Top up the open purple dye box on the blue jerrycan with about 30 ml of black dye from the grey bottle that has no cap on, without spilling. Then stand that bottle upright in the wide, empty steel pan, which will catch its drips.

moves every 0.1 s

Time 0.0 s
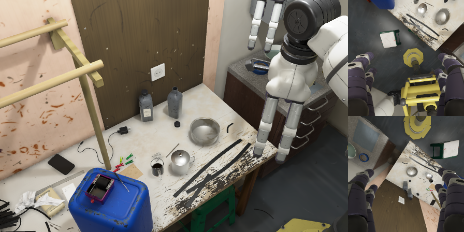C548 R585671521500600500468500405202t529383735i529616735m471616735r471384735e687632558 L570672401500600500532500595202t529617735i529383735m471383735r471617735e636626311

Rt500501500i500499500m500499500r500501500
Rt500512500i500488500m500488500r500512500
R500501500500501500500e498504505
R498504501500504501500t500510499i500489499m500489499r500511499e497507511
R495509502500507503500t500506499i500490499m500490499r500510499e498510515
R493515503500512505500t500505500i500489500m500489500r500511500e499513520
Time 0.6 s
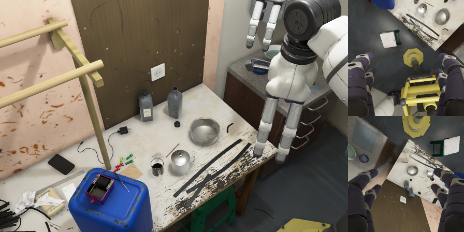C548 R584673521498600500462500408177t529398734i529600735m471600735r471400735e687634561 L570672401500600500532500595202t529617735i529383735m471383735r471617735e636626311

R491520503500517506500t500506500i500488500m500488500r500512500e499516525
R488524504500521508500t500508500i500488500m500488500r500512500e499518527
R486527504501524509500t500508500i500488500m500488500r500512500e499519527
R486529504500525510500t500508500i500488500m500488500r500512500e498521527
R486529504499524510500t500509500i500488500m500488500r500512500e497521526
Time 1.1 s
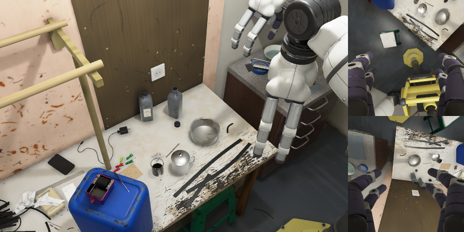C548 R576686523484598507428493431146t529410734i529581734m471581734r471419734e686643574 L570672401500600500532500595202t529617735i529383735m471383735r471617735e636626311

R486529505498524510500t500509500i500489500m500489500r500511500e499519522
R485529505497524511500t500510500i500495500m500495500r500505500e499519521
R486529504496523512500t500510500i500497500m500497500r500503500e496524523
R486528505496522512500t500510500r500502500e496523522
R486529505495522512500t500501500i500493500m500493500r500507500e500517517
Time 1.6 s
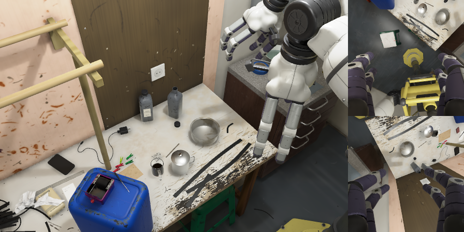C548 R567702526468594514408473472120t529426734i529571734m471571734r471429734e684654585 L570672401500600500532500595202t529617735i529383735m471383735r471617735e636626311

R486529504495522512500t500509500i500480499m500480499r500520499e498517516
R487530504494522512500t500504500i500494500m500494500r500505500e496519516
R486531504493522513500t500502500i500507500m500507500r500493500
R486530505492521513500
R486529504491521514500i500507500m500507500
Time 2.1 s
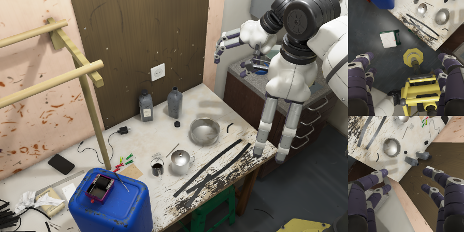C548 R559718529454586521415450516113t529430734i529568734m471568734r471432734e683661592 L570672401500600500532500595202t529617735i529383735m471383735r471617735e636626311

R486529505491520514500e503508507
R486530505491519514500e501507506
R486530505490519515500e498508506
R486529504489519515500e496509506
R486531504489518515500e490519510
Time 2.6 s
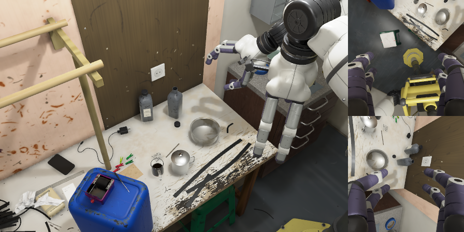C548 R550734531440576527446437556115t529430734i529570734m471570734r471430734e681665594 L570672401500600500532500595202t529617735i529383735m471383735r471617735e636626311

R486531505488517515500e485529514
R485531506487516515500e486528514
R485530506487516516500
R485531505487516517500
R484531505487515517500
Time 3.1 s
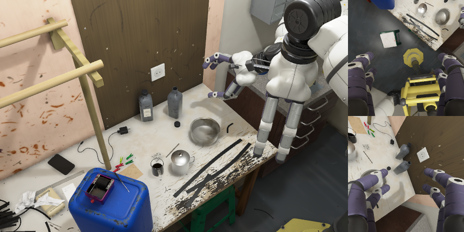C548 R542750534429563532488445582115t529430734i529570734m471570734r471430734e672678599 L570672401500600500532500595202t529617735i529383735m471383735r471617735e636626312

R482533508486514517500e482525505
R480534509486513516500e481527505
R481529509488511514500e483526504
R486521508493506509500e490519504
R491513506496503506500e495514504
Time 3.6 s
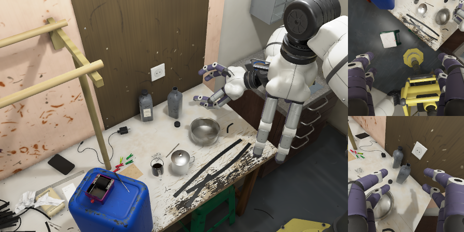C548 R532765538422551536521467592115t529430734i529570734m471570734r471430734e663691601 L570672401500600500532500595202t529617735i529383735m471383735r471617735e636626312

R492509505496502505500e496516505
R491511504496503504500e493531510
R491511505496503504500e492545513
R491512505496503505500e493550513
R491511505496503506500e494552511
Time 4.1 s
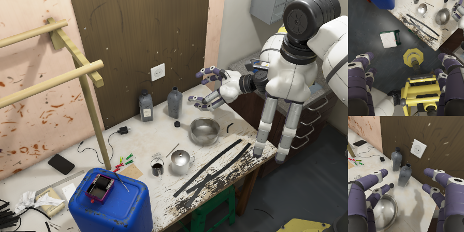C548 R527770540420548537529477593115t529430734i529570734m471570734r471430734e658708605 L570672401500600500532500595202t529617735i529383735m471383735r471617735e636626311

R492511505497503506500e496551510
R491511505497502506500e497550507
R491511505496502506500e498550505
R491512505496503506500e499547504
R491512505497503507500e499545501 Le500503502
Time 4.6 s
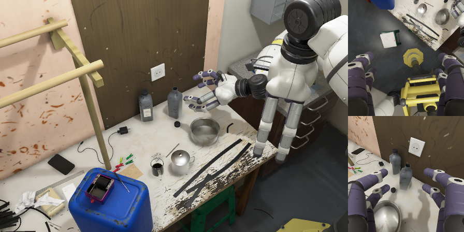C548 R522775542418544538536488592115t529430734i529570734m471570734r471430734e656734608 L570672401500600500532500595202t529617735i529383735m471383735r471617735e636626311

R490513504497503507500e499547500
R489510505496503507500e500546498
R491513505496503506500e501549496
R493511504497503505500e501540496
R496507502499502504500e501524497
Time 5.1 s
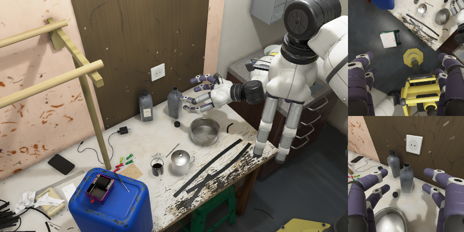C548 R517781545417540539542499591115t529430734i529570734m471570734r471430734e656757607 L570672401500600500532500595202t529617735i529383735m471383735r471617735e636626312

R498503501e501513498
R499500500e501504500
hold
hold
Rt500501500i500499500m500499500r500502500
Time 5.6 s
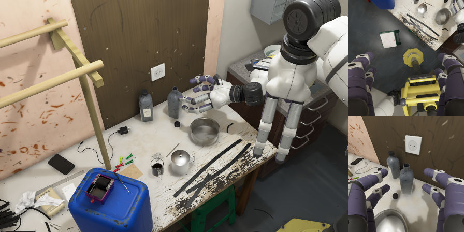C548 R516782545416538540543500590115t529430734i529570734m471570734r471430734e656760607 L570672401500600500532500595202t529617735i529383735m471383735r471617735e636626311

R499501500t500512500i500488500m500488500r500512500
R497504502r500512500e500510498
R493509505t500511500i500488500m500488500r500512500e501520496
R490515508500501500500t500506499i500491499m500491499r500510499e501525495
R487519510500502501500t500503500i500497500m500497500r500503500e501532492
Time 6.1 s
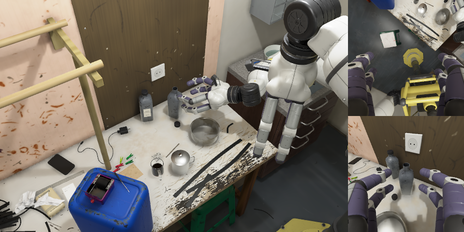C548 R513785547417538540544500590087t529444734i529556734m471556734r471445734e656767605 L570672401500600500532500595202t529617735i529383735m471383735r471617735e636626311

R485522511t500508499i500489499m500489499r500510499e502538490
R484522510t500500501i500501501m500501501r500498501e503535490
R484522509e503531490
R484520509r500495501e502529489
R484521508e502529488
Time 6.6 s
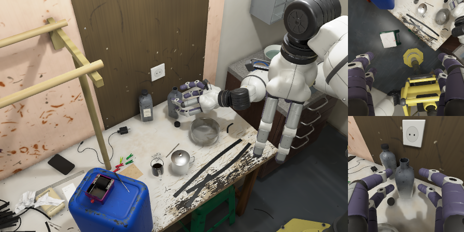C548 R505797553418539541545500589084t529445735i529554735m471554735r471445735e657784599 L570672401500600500532500595202t529617735i529383735m471383735r471617735e636626312

R486518508e502527488
R489515506e503526488
R493510504e502520490
R497505502e502514493
Re501507496
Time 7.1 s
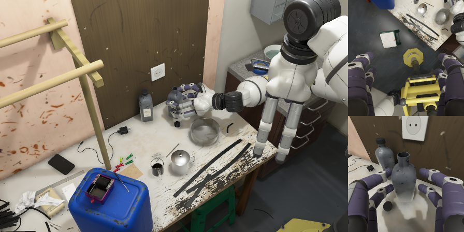C548 R499803556417538541545500589084t529445735i529555735m471555735r471445735e658796594 L570672401500600500532500595202t529617735i529383735m471383735r471617735e636626311

R500500500
hold
hold
Rt500506500i500495500m500495500r500505500
hold
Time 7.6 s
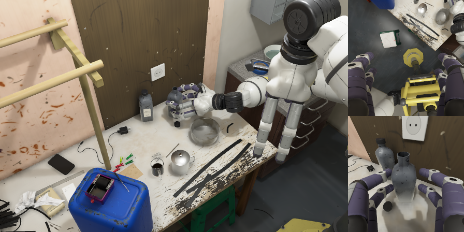C548 R499803556417537541545500589082t529446735i529554735m471554735r471446735e658796594 L570672401500600500532500595202t529617735i529383735m471383735r471617735e636626312

Rt500506500i500495500m500495500r500505500
Rt500506500i500494500m500494500r500505500
Rt500506500i500494500m500494500r500505500
Rt500501500i500494500m500494500r500505500
Ri500494500m500494500r500506500
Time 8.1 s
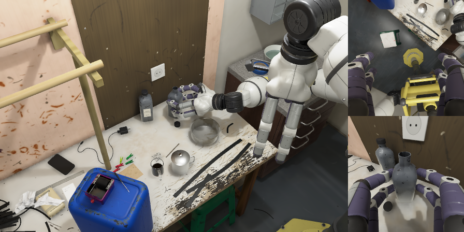C548 R499803555417537541545500589065t529455735i529545735m471545735r471453735e658796594 L570672401500600500532500595202t529617735i529383735m471383735r471617735e636626312

Ri500494500m500494500r500500499
R500500500i500499500m500494500
Rt500502499i500498499m500498499r500502499
Rt500511497i500486496m500487496r500516497
Rt500520495i500473492m500475492r500529493
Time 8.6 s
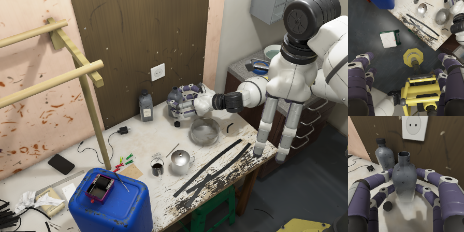C548 R499803555417537541545500589060t529455734i529540734m471540734r471455734e658796594 L570672401500600500532500595202t529617735i529383735m471383735r471617735e636626312

R500500500t500525493i500466489m500466488r500536489
Rt500523493m500466488
Rm500466488
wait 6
R500499500e499505496
R500496500e499509494
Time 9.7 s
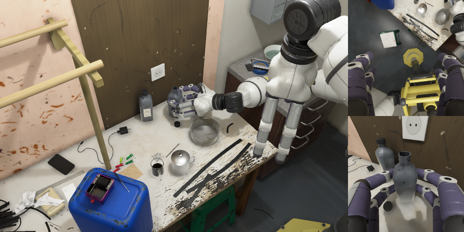C548 R499803555417538541545500589055t529458734i529538734m471539734r471458734e658797594 L570672401500600500532500595202t529617735i529383735m471383735r471617735e636626311

R501490500e499512492
R502482499e497513489
R502471498e494510489
R503464498e490499493
R502457495e486489497
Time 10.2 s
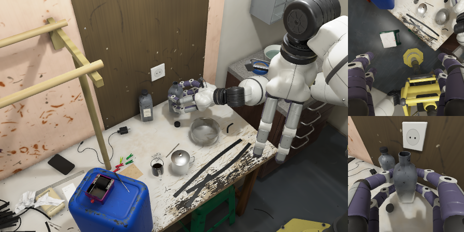C548 R500792555417538541544500590055t529458734i529538734m471539734r471458734e656802590 L570672401500600500532500595202t529617735i529383735m471383735r471617735e636626312

R502455492502500500500e483484498
R498458485504498500500e480484496
R495462478505497501500e479485493
R491466470506495501500e478487490
R489467463508493501500e477487488
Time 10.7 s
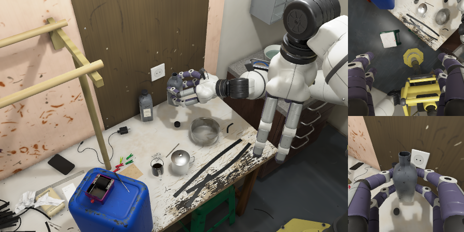C548 R498771545415535539539494592055t529458734i529538734m471539734r471458734e646793587 L570672401500600500532500595202t529617735i529383735m471383735r471617735e636626312

R488470460509492501500e477487487
R487472459508492501500e478486487
R486472459508492501500e478485487
R486472459509491501500e479485487
R487471459509491501500e480484487
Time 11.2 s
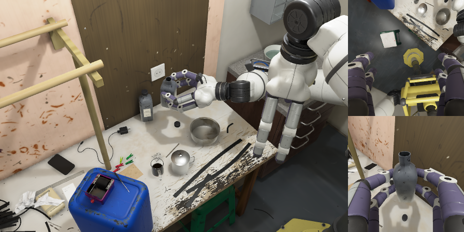C548 R492756525410529533528480594055t529458734i529538734m471539734r471458734e632785578 L570672401500600500532500595202t529617735i529383735m471383735r471617735e636626312

R487471459508491501500e480483486
R487470458508490501500t500523493i500467489m500466488r500535489e481482486
R487472458509490501500e481481485
R487472459509491501500e482480486
R487472459509491501500e482479485
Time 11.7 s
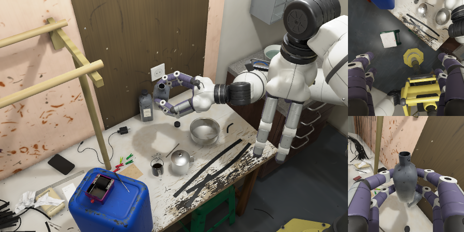C548 R483739499405523522512462592055t529458734i529538734m471539734r471458734e620774569 L570672401500600500532500595202t529617735i529383735m471383735r471617735e636626312

R486471459508490501500e483479484
R486471458508490500500e484478484
R487472460509491501500e485477484
R487472460509491501500e486477484
R487473459508490501500e486478482
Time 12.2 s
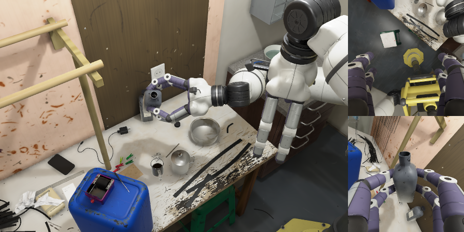C548 R475724476402520510498446584055t529458734i529538734m471539734r471458734e610761558 L570672401500600500532500595202t529617735i529383735m471383735r471617735e636626312

R486473460508490501500e487475483
R483477460509490501500e488477482
R480481461509490501500e489480481
R475487461509490501500e489483478
R472494461509491501500e490486477
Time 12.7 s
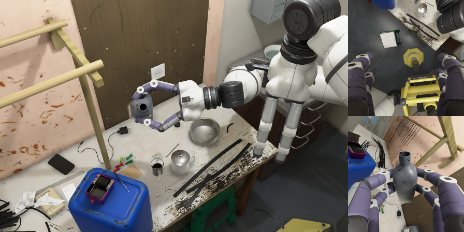C548 R465713453402519497485433572055t529458734i529538734m471539734r471458734e603748545 L570672401500600500532500595202t529617735i529383735m471383735r471617735e636626312

R469498462508491501500e491486477
R467501462508490501500e491488475
R467501463509490501500e492488474
R467502462509490501500e492487471
R467501462509491501500e492484467
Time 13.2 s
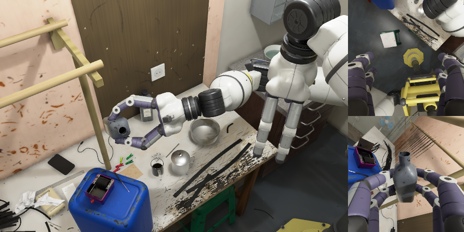C548 R446712430403520484475421556055t529458734i529538734m471539734r471458734e597739528 L570672401500600500532500595202t529617735i529383735m471383735r471617735e636626312

R467502463509491501500e494483465
R466500462509490502500e494480461
R468502463509491501500
R469501465508492501500
R473500469507493501500
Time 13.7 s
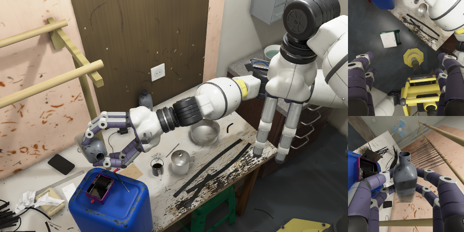C548 R428714408407523472467413537055t529458734i529538734m471539734r471457734e595728503 L570672401500600500532500595202t529617735i529383735m471383735r471617735e636626312

R481500478505495501500
R486500485504497501500
R491500493
R496500497501500501500
hold
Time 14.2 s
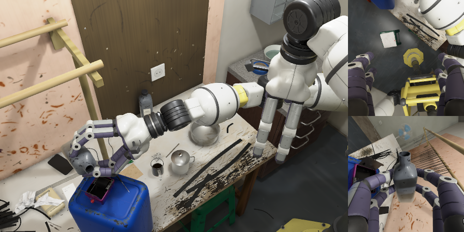C548 R421714400409524468466411529055t529458734i529538734m471539734r471457734e595724487 L570672401500600500532500595202t529617735i529383735m471383735r471617735e636626312

hold
hold
R500500500500500501500
hold
hold
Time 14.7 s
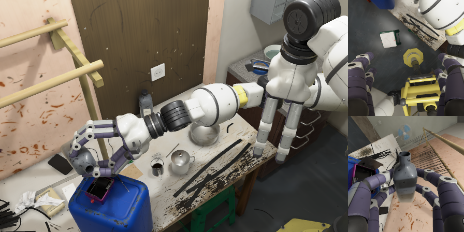C548 R421714400408524468467411530055t529458734i529538734m471539734r471457734e595724488 L570672401500600500532500595202t529617735i529383735m471383735r471617735e636626311

R500500501501500501500
R499501502502500502500
R497504504505500504500
R495507506507500505500
R495508506508500506500
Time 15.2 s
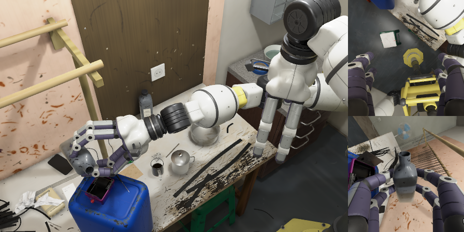C548 R420716402407521469471407524055t529458734i529538734m471539734r471457734e595726489 L570672401500600500532500595202t529617735i529383735m471383735r471617735e636626311

R495505505508500507500
R497502503508500506500
R499500501508500506500e500499504
R501498500507500505500
R501498500506500504500
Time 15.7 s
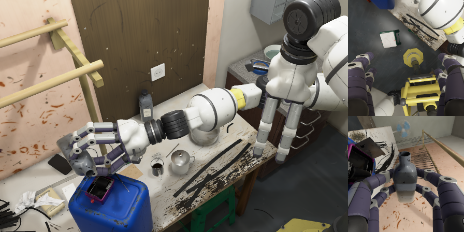C548 R418718404405515472481402510055t529458734i529538734m471539734r471457734e595727491 L570672401500600500532500595202t529617735i529383735m471383735r471617735e636626312

R500497500504500503500
R500498501503500502500
R501498500502500502500
hold
R500499500
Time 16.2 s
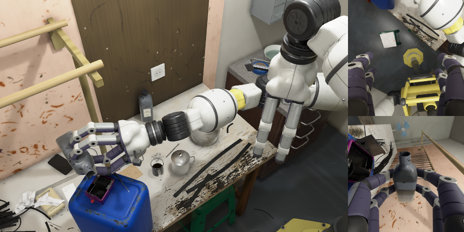C548 R418717404405513473485401506055t529458734i529538734m471539734r471457734e595728492 L570672401500600500532500595202t529617735i529383735m471383735r471617735e636626312

hold
hold
R500499500501500500500
hold
hold
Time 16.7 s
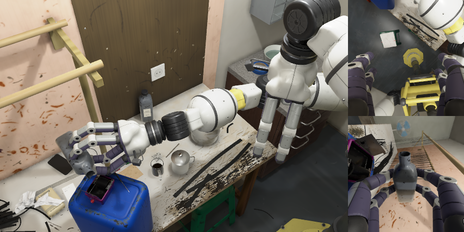C548 R418717404405513473485401505055t529458734i529538734m471539734r471457734e595727491 L570672401500600500532500595202t529617735i529383735m471383735r471617735e636626312

hold
hold
hold
hold
hold
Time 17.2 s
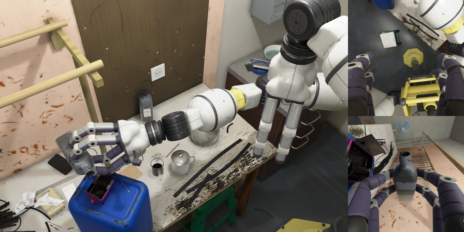C548 R418717404405513473485401505055t529458734i529538734m471539734r471457734e595727491 L570672401500600500532500595202t529617735i529383735m471383735r471617735e636626312

hold
hold
R501497500502500502500
R501496500503500503500
hold
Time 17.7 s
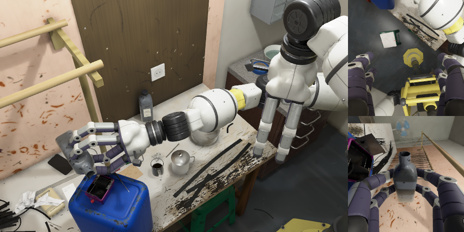C548 R418716404404512473487401503055t529458734i529538734m471539734r471457734e595728492 L570672401500600500532500595202t529617735i529383735m471383735r471617735e636626312

hold
hold
hold
R500497500502500502500
R500496500504500503500
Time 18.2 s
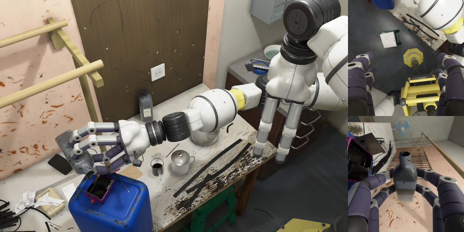C548 R418716404404511473488401502055t529458734i529538734m471539734r471457734e595728492 L570672401500600500532500595202t529617735i529383735m471383735r471617735e636626312

hold
hold
hold
hold
R501498500502500501500
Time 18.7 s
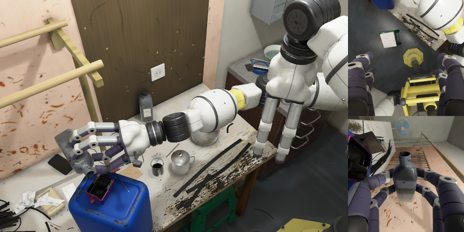C548 R418715404404510474490401499055t529458734i529538734m471539734r471457734e595728492 L570672401500600500532500595202t529617735i529383735m471383735r471617735e636626312

R501496500503500502500
R500496499502500502500
R500498500
hold
hold
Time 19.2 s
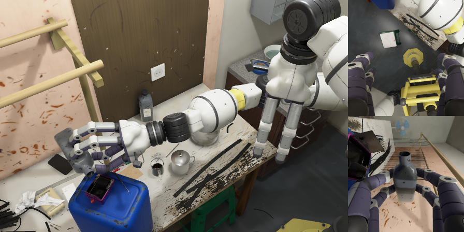C548 R418714404404509474491400497055t529458734i529538734m471539734r471457734e595727492 L570672401500600500532500595202t529617735i529383735m471383735r471617735e636626312

hold
R500498499502500502500
R500497499503500502500
R501497500502500502500
R501497500501500501500
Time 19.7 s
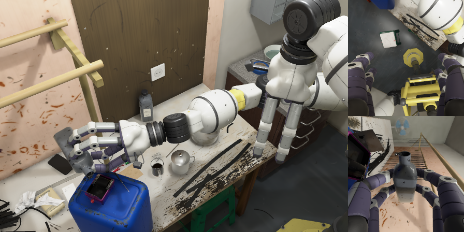C548 R418714403404508474493400494055t529458734i529538734m471539734r471457734e595727492 L570672401500600500532500595202t529617735i529383735m471383735r471617735e636626312

hold
hold
hold
hold
R500499500501500501500
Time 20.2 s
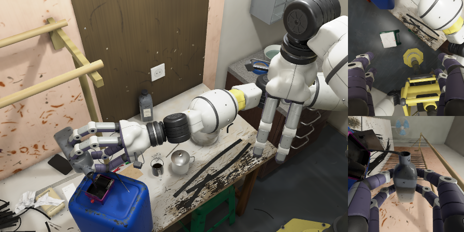C548 R418713403404508474494400494055t529458734i529538734m471539734r471457734e595727492 L570672401500600500532500595202t529617735i529383735m471383735r471617735e636626312

hold
hold
hold
hold
hold
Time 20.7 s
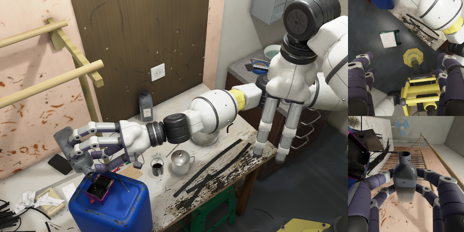C548 R418713403404507474494400493055t529458734i529538734m471539734r471457734e595728492 L570672401500600500532500595202t529617735i529383735m471383735r471617735e636626312

hold
hold
hold
hold
hold
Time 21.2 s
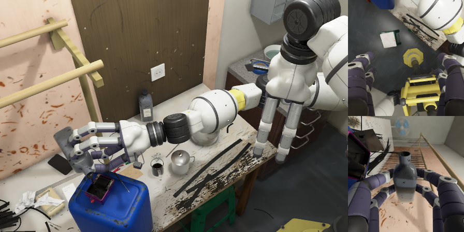C548 R418713403404507474494400493055t529458734i529538734m471539734r471457734e595728492 L570672401500600500532500595202t529617735i529383735m471383735r471617735e636626312

hold
hold
hold
hold
hold
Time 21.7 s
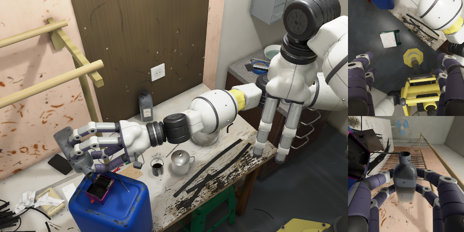C548 R418713403404507474494400493055t529458734i529538734m471539734r471457734e595727492 L570672401500600500532500595202t529617735i529383735m471383735r471617735e636626312

R500502501496500497500
R500506501492500494500
R500506500489500492500
R501504499487500491500
R502501498486500489500
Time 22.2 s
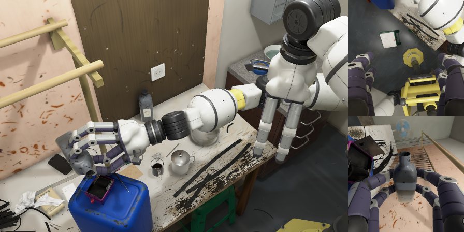C548 R418716404405513473484401507055t529458734i529538734m471539734r471457734e595728491 L570672401500600500532500595202t529617735i529383735m471383735r471617735e636626312

R502499498486500489500
R503496498486500490500
R504496500487500490500e501492497
R508496504488501491500e500495508
R514496509488502492500e499501524
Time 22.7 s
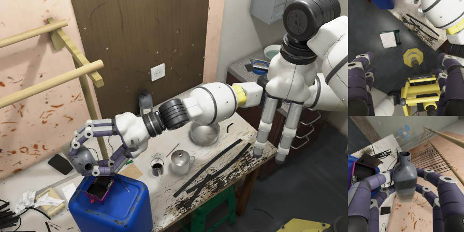C548 R421716403409526467463414535055t529458734i529538734m471539734r471457734e595725490 L570672401500600500532500595202t529617735i529383735m471383735r471617735e636626312

R522498518489503494500e498508544
R528499525490504496500
R534499531491504497500
R538499534492504497500
R540500536492505497500e509518557
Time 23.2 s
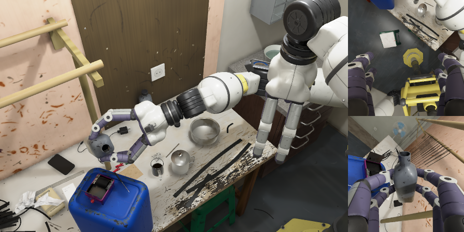C548 R437715417408527470461426555055t529458734i529538734m471539734r471458734e595733518 L570672401500600500532500595202t529617735i529383735m471383735r471617735e636626311

R540500536492505497500e510516552
R539500535493505498500e511515545
R539499535493505497500e513513543
R539502535492505497500e513513539
R537501535492505497500
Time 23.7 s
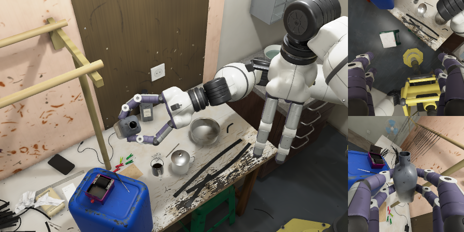C548 R459716437407527476464438570055t529458734i529538734m471539734r471457734e602742543 L570672401500600500532500595202t529617735i529383735m471383735r471617735e636626311

R538503535492506497500
R537509534493506497500e516515533
R536514534493506497500e518518533
R535518535493506497500e520521533
R534520534493506497500e520520530
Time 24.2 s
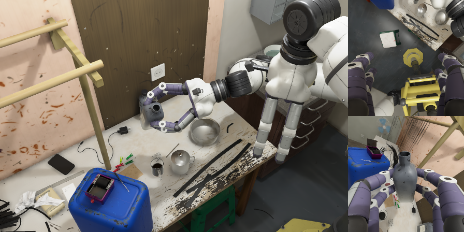C548 R479721456406527481470452582055t529458734i529538734m471539734r471458734e611753562 L570672401500600500532500595202t529617735i529383735m471383735r471617735e636626311

R534523534493506497500e521522528
R533523533493506497500e523522528
R533524534493506497500e524520527
R533523534493506497500e525519526
R534524534493507497500e526519525
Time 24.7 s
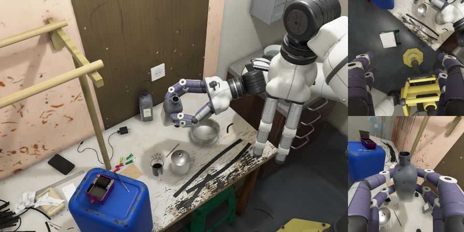C548 R496733473405529486476465591055t529458734i529538734m471539734r471458734e625766578 L570672401500600500532500595202t529617735i529383735m471383735r471617735e636626311

R534523534493507497500e529518527
R534524533493506497500e530516525
R533523533493506497500e532515525
R534524535492507497500e534515524
R534523534493507497500e535513524
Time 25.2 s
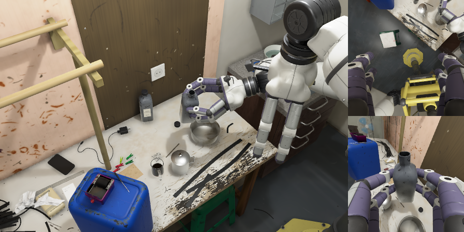C548 R517747494406532492486482597055t529458734i529538734m471539734r471458734e643776593 L570672401500600500532500595202t529617735i529383735m471383735r471617735e636626311

R535525534493507497500e538511524
R533523533493506497500e540508524
R531525531493506497500e540507522
R527529528494505497500
R522533523496504498500
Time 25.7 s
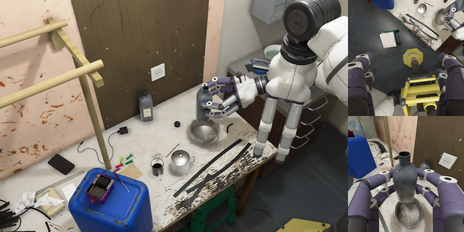C548 R533760510406535497495496600055t529458734i529538734m471539734r471458734e666782606 L570672401500600500532500595202t529617735i529383735m471383735r471617735e636626311

R515536515497503498500
R509536508e522509505
R504530504500502499500e513508502
R502521501e507508500
R501513499
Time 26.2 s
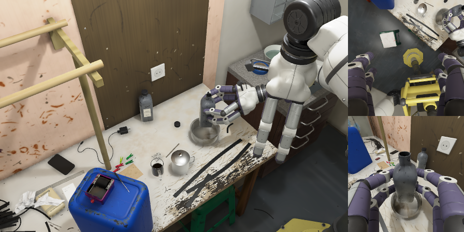C548 R538779516407537499499500600055t529458734i529538734m471539734r471458734e679787609 L570672401500600500532500595202t529617735i529383735m471383735r471617735e636626311

R500505500
R500501500
hold
hold
hold
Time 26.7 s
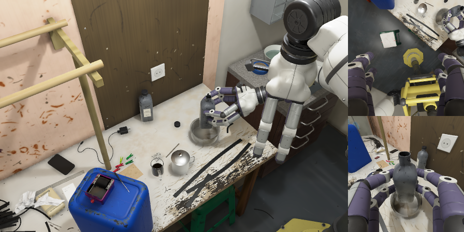C548 R538780516407537499499500600055t529458734i529538734m471539734r471458734e679788609 L570672401500600500532500595202t529617735i529383735m471383735r471617735e636626311

hold
hold
hold
hold
hold
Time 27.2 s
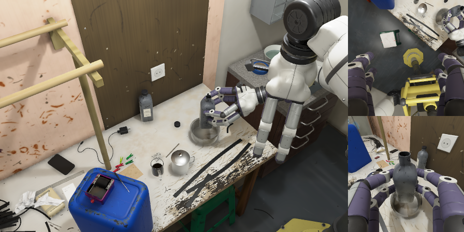C548 R538780516407537499499500600055t529458734i529538734m471539734r471458734e679788609 L570672401500600500532500595202t529617735i529383735m471383735r471617735e636626312

R500500500
R500503501
R501510502
R501517503499500500500
R500523503
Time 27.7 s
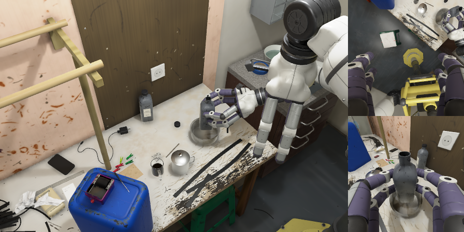C548 R538785517407538499499500600055t529458734i529538734m471539734r471458734e681789609 L570672401500600500532500595202t529617735i529383735m471383735r471617735e636626311

R500527502e512507501
R501527501e511506501
R501526500
R501520500
R501515500
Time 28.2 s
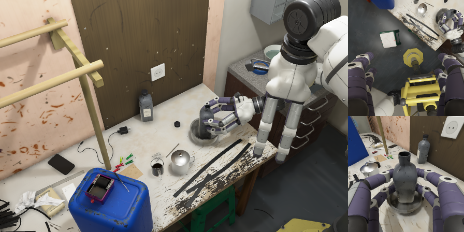C548 R538799517407537499499500600055t529458734i529538734m471539734r471458734e687795609 L570672401500600500532500595202t529617735i529383735m471383735r471617735e636626311

R501510500
R500506500
R500504500
hold
hold
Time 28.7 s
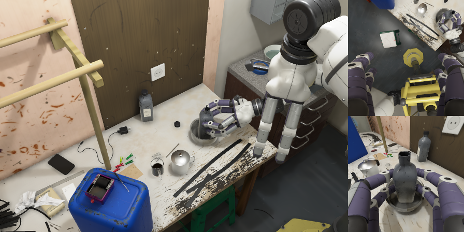C548 R538803518407537499499500600055t529458734i529538734m471539734r471458734e688796609 L570672401500600500532500595202t529617735i529383735m471383735r471617735e636626312

hold
R500500500t500521494i500470490m500469490r500531491
Rt500510498i500486497m500486497r500514497
Rt500499500i500501500m500501500r500499500
Rt500498500i500502500m500502500r500498500
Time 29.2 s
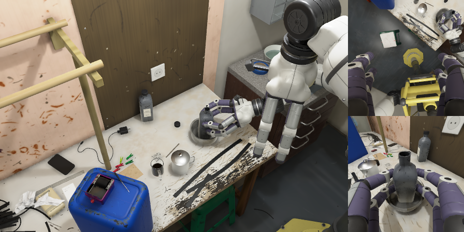C548 R538802518407537499499500600057t529457734i529539734m471540735r471456734e688796609 L570672401500600500532500595202t529617735i529383735m471383735r471617735e636626312

Rt500496500i500504500m500504500r500496500
Rt500488500i500515500m500515500r500488500
Rt500473500i500529500m500527500r500473500
Rt500479500i500523500m500523500r500479500
Rt500490500m500513500r500489500
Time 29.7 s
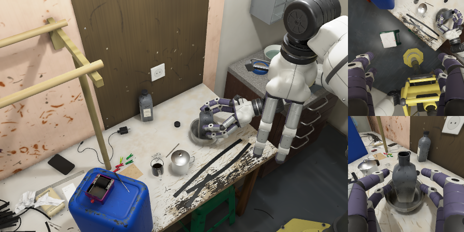C548 R538802518407537499499500600108t529432734i529565735m471564735r471433735e688796609 L570672401500600500532500595202t529617735i529383735m471383735r471617735e636626312

Rr500499500
Rt500501500
Rt500501500
hold
hold
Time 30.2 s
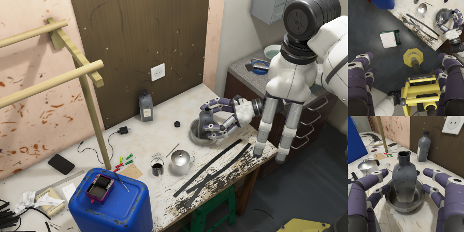C548 R538803518407537499499500600110t529432734i529568734m471568735r471432735e688796609 L570672401500600500532500595202t529617735i529383735m471383735r471617735e636626312

hold
hold
hold
R500499500
R501498500
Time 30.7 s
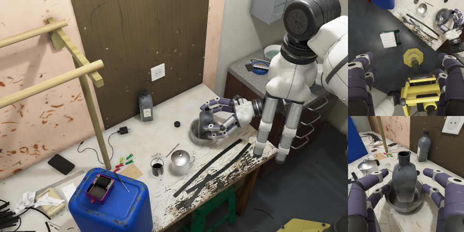C548 R538802518407537499499500600110t529432734i529568734m471568735r471432735e688796609 L570672401500600500532500595202t529617735i529383735m471383735r471617735e636626312

R504493500
R507487500e500491504
R510478500500500499500e498486506
R512472500500500498500e495483506
R513465500500500496500e490479507
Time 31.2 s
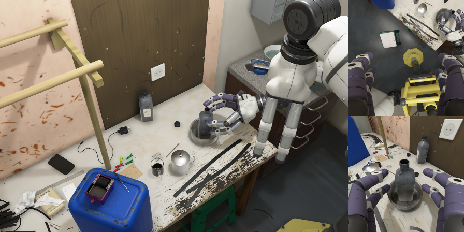C548 R543793517408538499499501600110t529432734i529568734m471568735r471432735e688791611 L570672401500600500532500595202t529617735i529383735m471383735r471617735e636626311

R514459500501500495500e485476506
R514456500500500493500e480474504
R514453500500500492500e475472502
R514452499500500492500e472472500
R514452499500500492500e470472497
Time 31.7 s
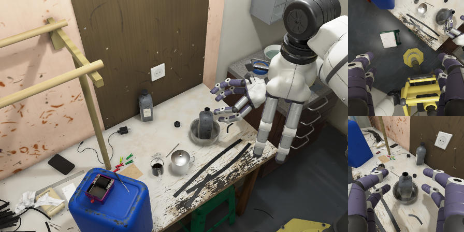C548 R551770518412548498498500600110t529432734i529568734m471568735r471432735e678777613 L570672401500600500532500595202t529617735i529383735m471383735r471617735e636626312

R512458500500500493500e473475496
R509467500501500494500e476479496
R505479500501501496500e482486497
R502489500500501498500e490493497
hold
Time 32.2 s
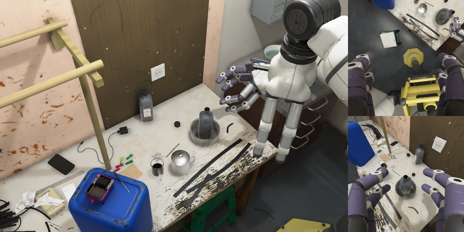C548 R556755518417556499498500600110t529432734i529568734m471568735r471432735e668767612 L570672401500600500532500595202t529617735i529383735m471383735r471617735e636626312

R500499500
hold
hold
hold
hold
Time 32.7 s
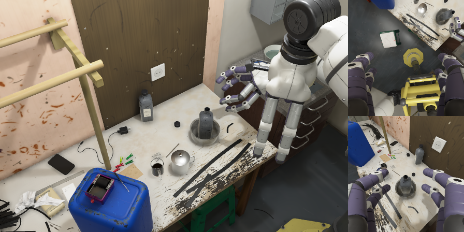C548 R556755518417556499499500600110t529432734i529568734m471568735r471432735e668767611 L570672401500600500532500595202t529617735i529383735m471383735r471617735e636626311

hold
hold
hold
hold
hold
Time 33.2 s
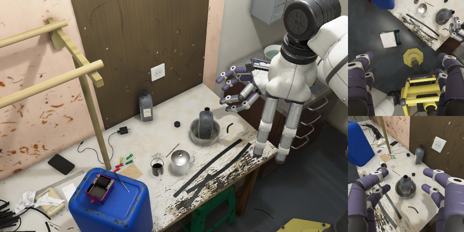C548 R556755518417556499499500600110t529432734i529568734m471568735r471432735e668767611 L570672401500600500532500595202t529617735i529383735m471383735r471617735e636626311

hold
hold
hold
hold
hold
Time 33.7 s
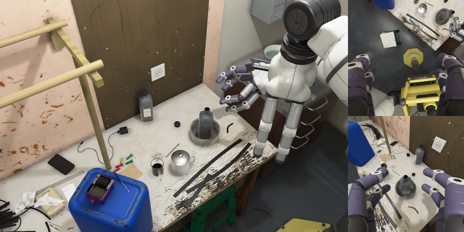C548 R556755518417556499499500600110t529432734i529568734m471568735r471432735e668767611 L570672401500600500532500595202t529617735i529383735m471383735r471617735e636626311

hold
hold
hold
hold
hold
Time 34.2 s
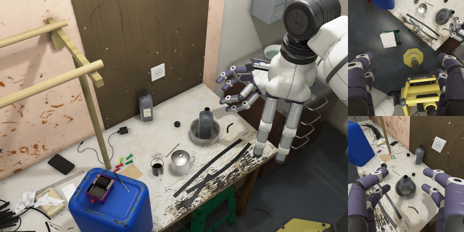C548 R556755518417556499499500600110t529432734i529568734m471568735r471432735e668767611 L570672401500600500532500595202t529617735i529383735m471383735r471617735e636626311

hold
hold
hold
hold
hold
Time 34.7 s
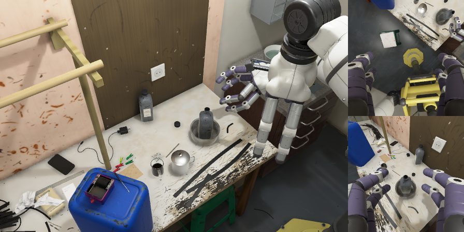C548 R556755518417556499499500600110t529432734i529568734m471568735r471432735e668767611 L570672401500600500532500595202t529617735i529383735m471383735r471617735e636626311

done
